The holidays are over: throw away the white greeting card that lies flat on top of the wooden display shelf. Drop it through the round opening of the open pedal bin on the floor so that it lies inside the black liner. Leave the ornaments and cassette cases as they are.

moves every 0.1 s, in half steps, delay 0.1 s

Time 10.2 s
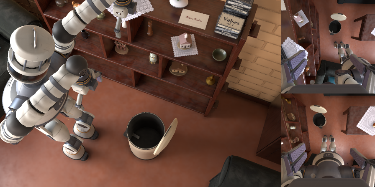C567 R441780364500600500462500407120e393748325 L474773438499600498463497407120e421747413

hold
L501502502501500502500
L508512508506498504500
L517526521513494512500e521504509
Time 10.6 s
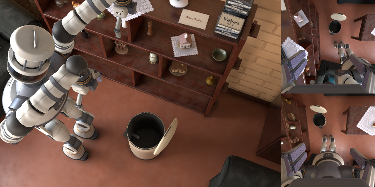C567 R441779364500600500462500407120e393748325 L474773438498600498463498407120e422747413

L530544535525490520500e535506516
L541560548534490525500e549510523
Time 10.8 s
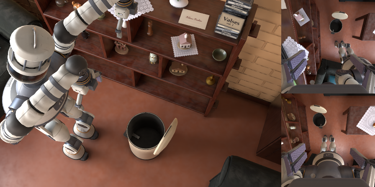C567 R441780363500600500462500407120e393748325 L476776440494600503465501406120e425747414

L555574560546490527500e561518527
L569580569553494524500e569526530
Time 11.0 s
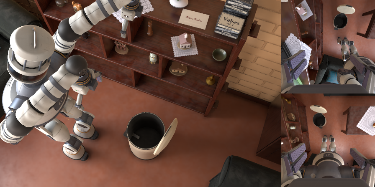C567 R441779364500600500462500407120e393748325 L480782445485598514468509406120e431749417

L586582573558502515500e575530534
L603584572561510505500e576536538
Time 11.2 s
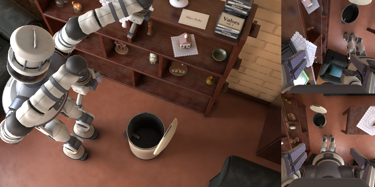C567 R441780364500600500462500407120e393748325 L485788450478594526469519407120e434750418

L621586563558516493500e576544542
L635586548551522481500e576550542
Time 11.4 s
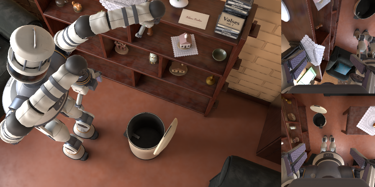C567 R441779364500600500462500407120e392748325 L496797459475584549465539415120e446756424

L644582534540528471500e564550545
L644572523530530462500e557548544
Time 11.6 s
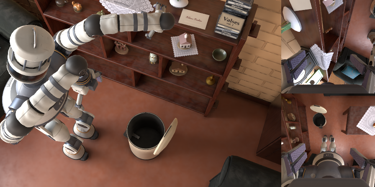C567 R442780363500600500462500407120e393748325 L509806463483576563462554425120e453761428

L636564511519528457500e548546543
L624552503512524456500e536544541
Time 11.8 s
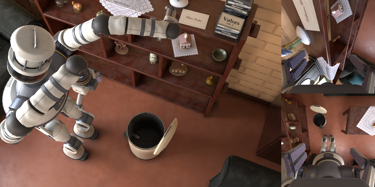C567 R441779364500600500462500407120e392748325 L522812466498571571462565434120e458767432

L610540498505522459500e533540538
L588528498500518463500e525530535
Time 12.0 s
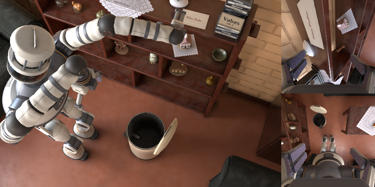C567 R441780364500600500462500407120e393748325 L534817466511568573467572439120e462772436

L565516499499512470500e512520530
L541514500498508479500
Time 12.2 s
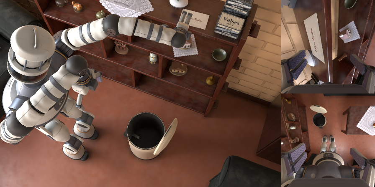C567 R441779364500600500462500407120e392748325 L541819466522566572472575440120e463774439

L523508499499506487500
hold
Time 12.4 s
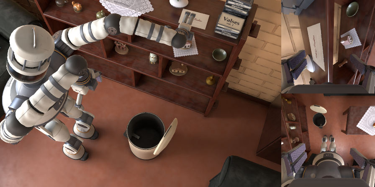C567 R442780364500600500462500407120e393748325 L545821466527565571475576440120e464775439

hold
hold
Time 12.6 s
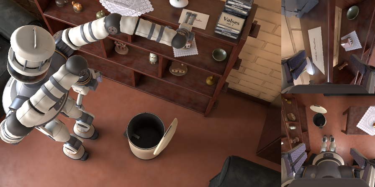C567 R441779364500600500462500407120e393748325 L545821466529564571476577440120e463774440

hold
L513526505504500500500
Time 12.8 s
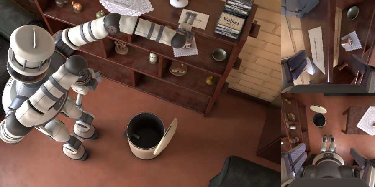C567 R441779364500600500462500407120e393748325 L545821466529564571476577440120e463774440

L522548512506500500500
L522554512506500500500
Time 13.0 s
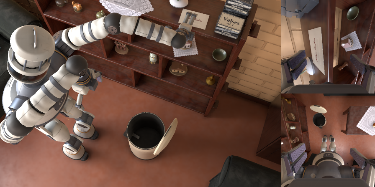C567 R441779364500600500462500407120e393748325 L546823466529563572476577441120e465778439

L512536508
L501518497505502496500
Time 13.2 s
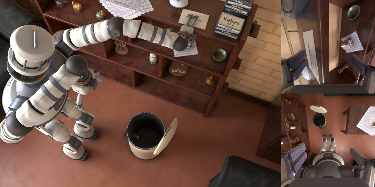C567 R442780364500600500462500407120e393748325 L549828468529562573476578443120e467780438

L494508490508502494500
L492508480515500494500
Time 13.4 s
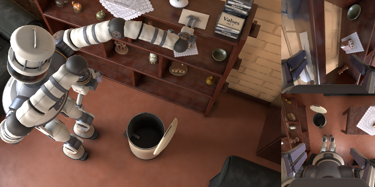C567 R441779364500600500462500407120e393748325 L548829467530560574477580445120e466780437

L489510472518500492500
L486510467522500491500
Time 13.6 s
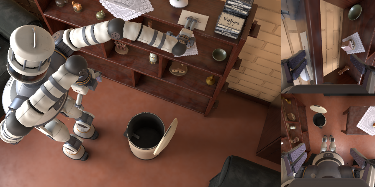C567 R441779364500600500462500407120e393748325 L548830466532555577479583449120e466779434

L486510467522500491500
L489508474517500495500
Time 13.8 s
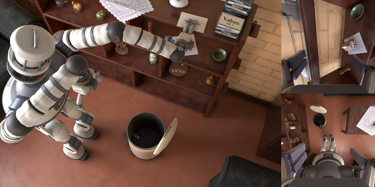C567 R441780364500600500462500407120e393748325 L546830462534547581482588456120e466780430

L492502482513500495485
L494482485515500494500e498500484
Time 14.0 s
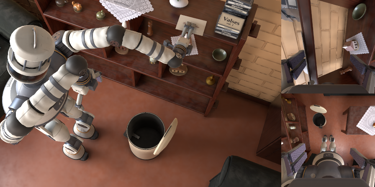C567 R441780364500600500462500407120e393748325 L546831460535542584484591461120e465780427

L494456485520500492460
L494434485524498490460
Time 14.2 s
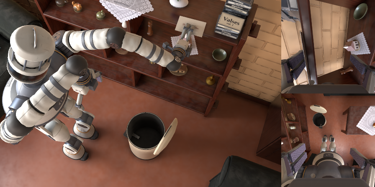C567 R441780364500600500462500407120e393748325 L545829459536537586486593466119e465780425

L493432483526498489460
L494444485526500489460
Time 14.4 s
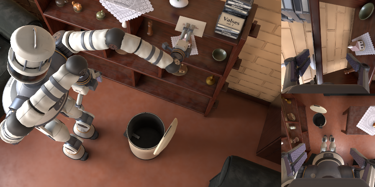C567 R441779364500600500462500407120e393748325 L544823457536529589489596473079e464779422

L495460489524500490462
L498478494517500493500
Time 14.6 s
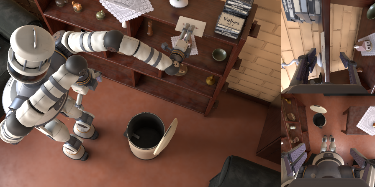C567 R441779364500600500462500407120e393748325 L544818456537520591492598482051e463778420

hold
hold
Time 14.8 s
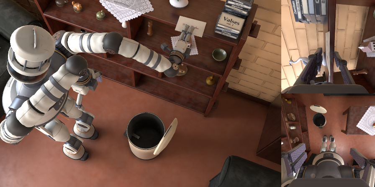C567 R441779364500600500462500407120e393748325 L544816456538515591494599486035e463779419

hold
L501504502515500494479
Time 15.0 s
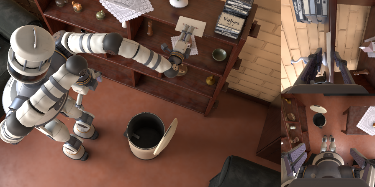C567 R441779364500600500462500407120e393748325 L544816456538514592494599487035e463779419

L501508502528500489464
L500508500524500490500
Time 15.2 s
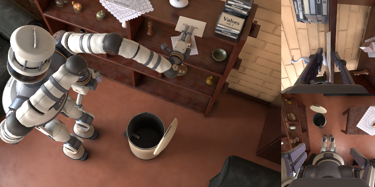C567 R441779364500600500462500407120e393748325 L544816456538509592496600492013e464782417

hold
hold
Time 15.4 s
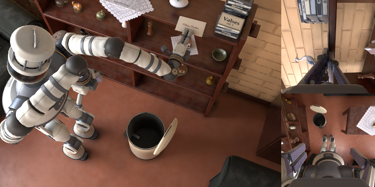C567 R442780363500600500462500407120e393748325 L544817456538501592500600499000e464784415

L498500496
L491496478
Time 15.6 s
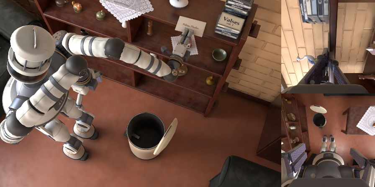C567 R441779364500600500462500407120e393748325 L544816456538500593500600500000e464784415

L480490452
L462486425e477484466
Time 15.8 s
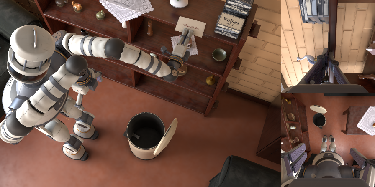C567 R442780364500600500462500407120e393748325 L543816453538501592500600499000e463783413

L455488412e476488462
L467494436
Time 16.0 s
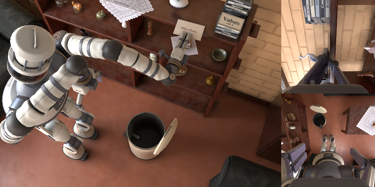C567 R441779364500600500462500407120e393748325 L539815446539501592500600499000e460781410

L483498470
hold
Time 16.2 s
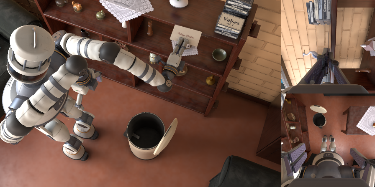C567 R441779363500600500462500407120e393748325 L536814440538501592500600499000e459781408

hold
hold
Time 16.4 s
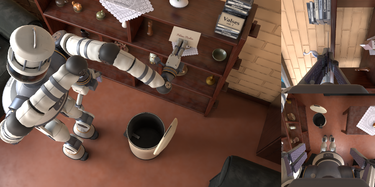C567 R441780364500600500462500407120e393748325 L536814440538501593500600499000e459781408

L488514486496502502500
L473528472489504505500
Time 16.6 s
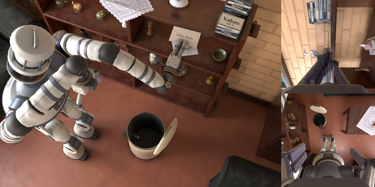C567 R441779364500600500462500407120e393748325 L536815439538501592499600499000e459781408

L454550452480508508500
L441562440472508511500
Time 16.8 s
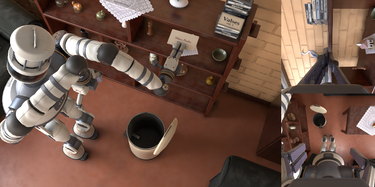C567 R441779364500600500462500407120e393748325 L532819435541507591497600494000e457778406

L434578434469508515500
L437582435469508515500e482480492
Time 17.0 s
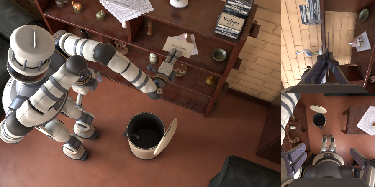C567 R441779364500600500462500407120e393748325 L526826429543517589493599484000e454775404

L440590438469508515500e487488495
L443594439467510514500e492492497
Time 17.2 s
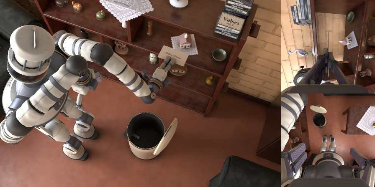C567 R441780364500600500462500407120e393748325 L520834423545527585488596475000e452774404

L447594444467510514500e496498495
L447602446467510516500e502504499
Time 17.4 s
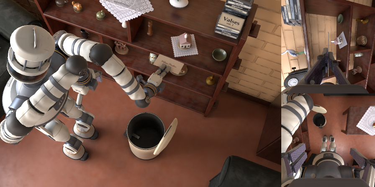C567 R441779364500600500462500407120e393748325 L515843417547538580483593466000e451774403

L452604451467510516500e506510498
L454606452467510516500e511514500
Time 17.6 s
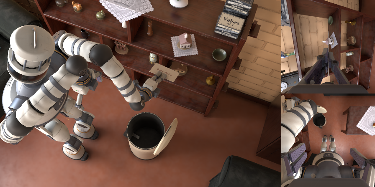C567 R441779364500600500462500407120e392748325 L510852413547547574478588458000e452775402

L456608455467510514500e513518501
L459612458467510514500e518526501
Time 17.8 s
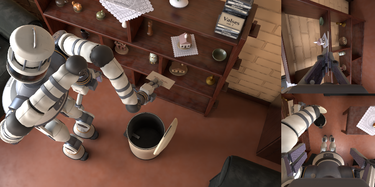C567 R441780363500600500462500407120e393748325 L506863408547557567473582450000e453777402

L465608462469510513500e518528501
L466614464469510515500e522538502
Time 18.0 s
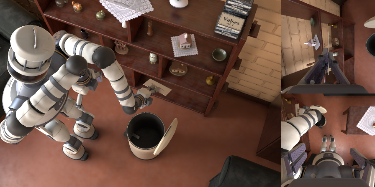C567 R441779364500600500462500407120e392748325 L503873405547565560468576443000e455779402

L468618465467512516500e524544501
L472616468467512514500e525548503
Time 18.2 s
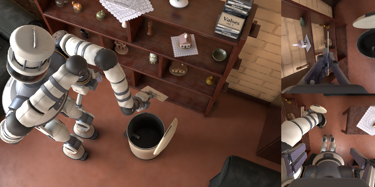C567 R441780364500600500462500407120e393748325 L500884401546572552463568437000e457784402

L472618473467512514500e525552503
L474618474469512513500e525558503
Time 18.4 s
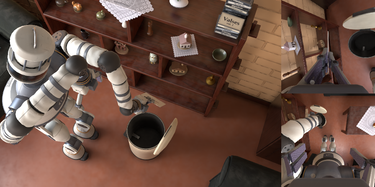C567 R441779364500600500462500407120e392748325 L498892399545578545459562433000e458786402

L479616476469512513500e522560506
L481618480467512514500e524570512
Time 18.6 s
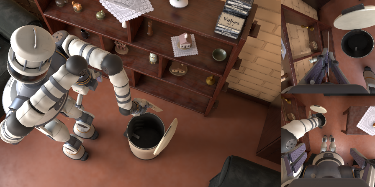C567 R441780363500600500462500407120e393748325 L495906396542585533453551428000e461795402

L483618481467512514500e522576517
L484620483469512513500e525586524
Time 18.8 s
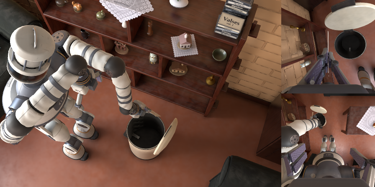C567 R441779364500600500462500407120e393748325 L493918394539589522449541425000e463803403

L487620484469512513500
L488620487468512511500
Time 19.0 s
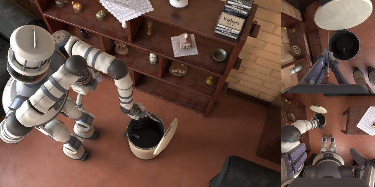C567 R441780363500600500462500407120e393748325 L492929392536593512444531423000e466812405

L493618488466512512500
L494618490468510511500
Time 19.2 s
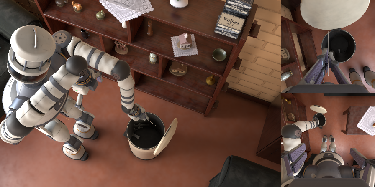C567 R441779364500600500462500407120e393748325 L491940391532595501441521422000e467821410

L496620495471510510500
L498618496479508507500
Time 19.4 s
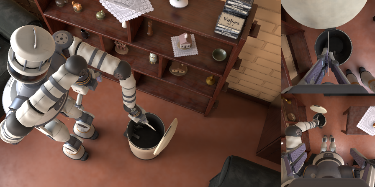C567 R441779364500600500462500407120e393748325 L490952390528596491438511423000e467833416

L501608502
L500596504
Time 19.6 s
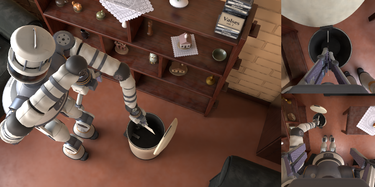C567 R441779364500600500462500407120e393748325 L489963390526596486436506423000e462844417

L500576506e429586475
L503558501e425572466
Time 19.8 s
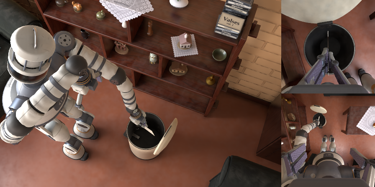C567 R441779364500600500462500407120e393748325 L489971391525596486436506423000e456853415

L505530491498500496500e447544472
Le472522485
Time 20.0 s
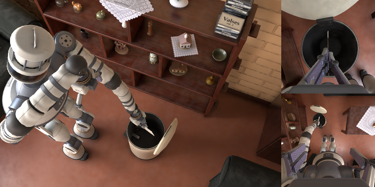C567 R441779364500600500462500407120e393748325 L489975391526596485436505423000e450858412

L506500493499500498500
hold
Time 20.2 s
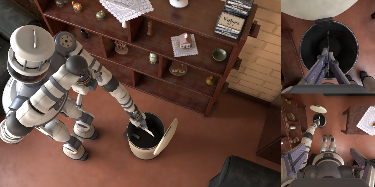C567 R441779364500600500462500407120e393748325 L490975390527595485436506423000e449858411

hold
L502500499
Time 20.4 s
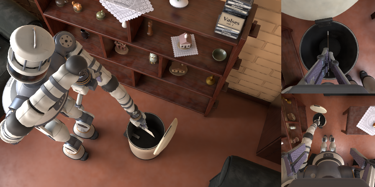C567 R441780364500600500462500407120e393748325 L489975390526595485436506423000e449858411

hold
hold
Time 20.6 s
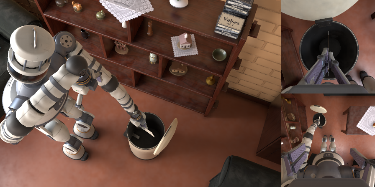C567 R441779364500600500462500407120e393748325 L490975390526595485436506423000e449858411

hold
L500500500500500500524
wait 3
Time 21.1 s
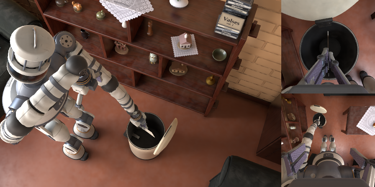C567 R441779364500600500462500407120e393748325 L490975390526595485436506423000e449858411

hold
hold
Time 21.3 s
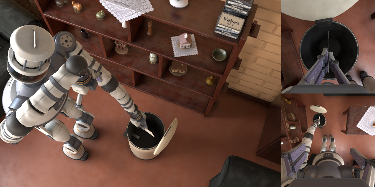C567 R441779364500600500462500407120e393748325 L490975390526595485436506423017e449858411

hold
hold
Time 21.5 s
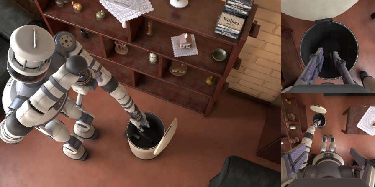C567 R441779364500600500462500407120e393748325 L490975390526595485436506423030e449858411

L497496510502500499540
L495482509502500499540
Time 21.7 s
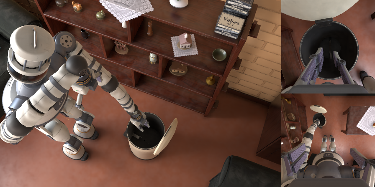C567 R441779364500600500462500407120e393748325 L490975390526595485436506423033e450858411

L495466504500500500540
L496456495498502501535
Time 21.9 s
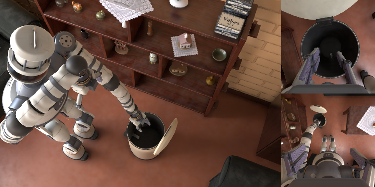C567 R441779364500600500462500407120e393748325 L489973391527595486436507423070e455854416

L490438502
L484412509
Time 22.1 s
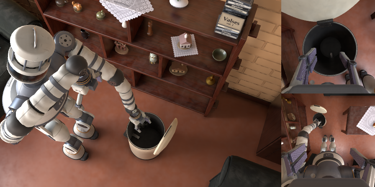C567 R441779364500600500462500407120e393748325 L489969391527595486436507424070e460849420

L482400508498500501500
L483414507
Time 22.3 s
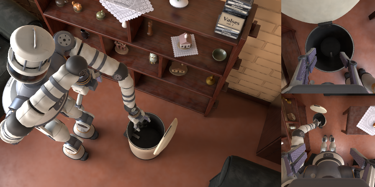C567 R441779364500600500462500407120e393748325 L487959392527595485436507424087e467839426

L488448507
L495476504
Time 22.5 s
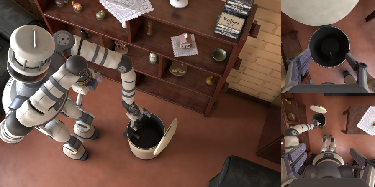C567 R441779364500600500462500407120e393748325 L486952392528595485436507424100e469834428

hold
L499500503
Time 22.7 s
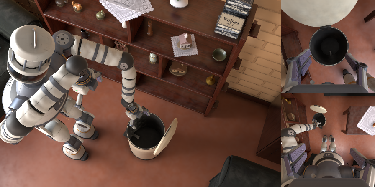C567 R441780364500600500462500407120e393748325 L485950392527595485436506424100e469833428

hold
hold
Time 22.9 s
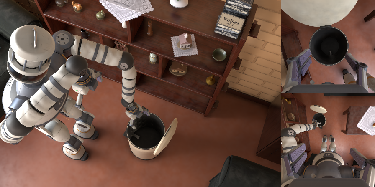C567 R441779364500600500462500407120e393748325 L485950392527595485436506424100e469833428

hold
hold
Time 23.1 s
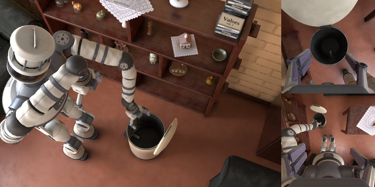C567 R441779364500600500462500407120e393748325 L485950393527595485436506424100e469833428

hold
hold
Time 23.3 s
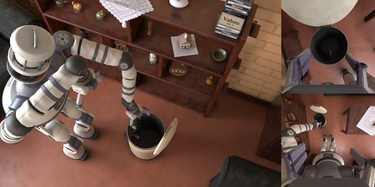C567 R441779364500600500462500407120e393748325 L485950393527595485436506424100e469833428

hold
hold
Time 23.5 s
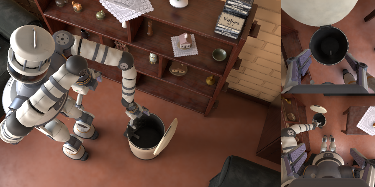C567 R441779364500600500462500407120e393748325 L485950393527595485436506424100e469833428

done
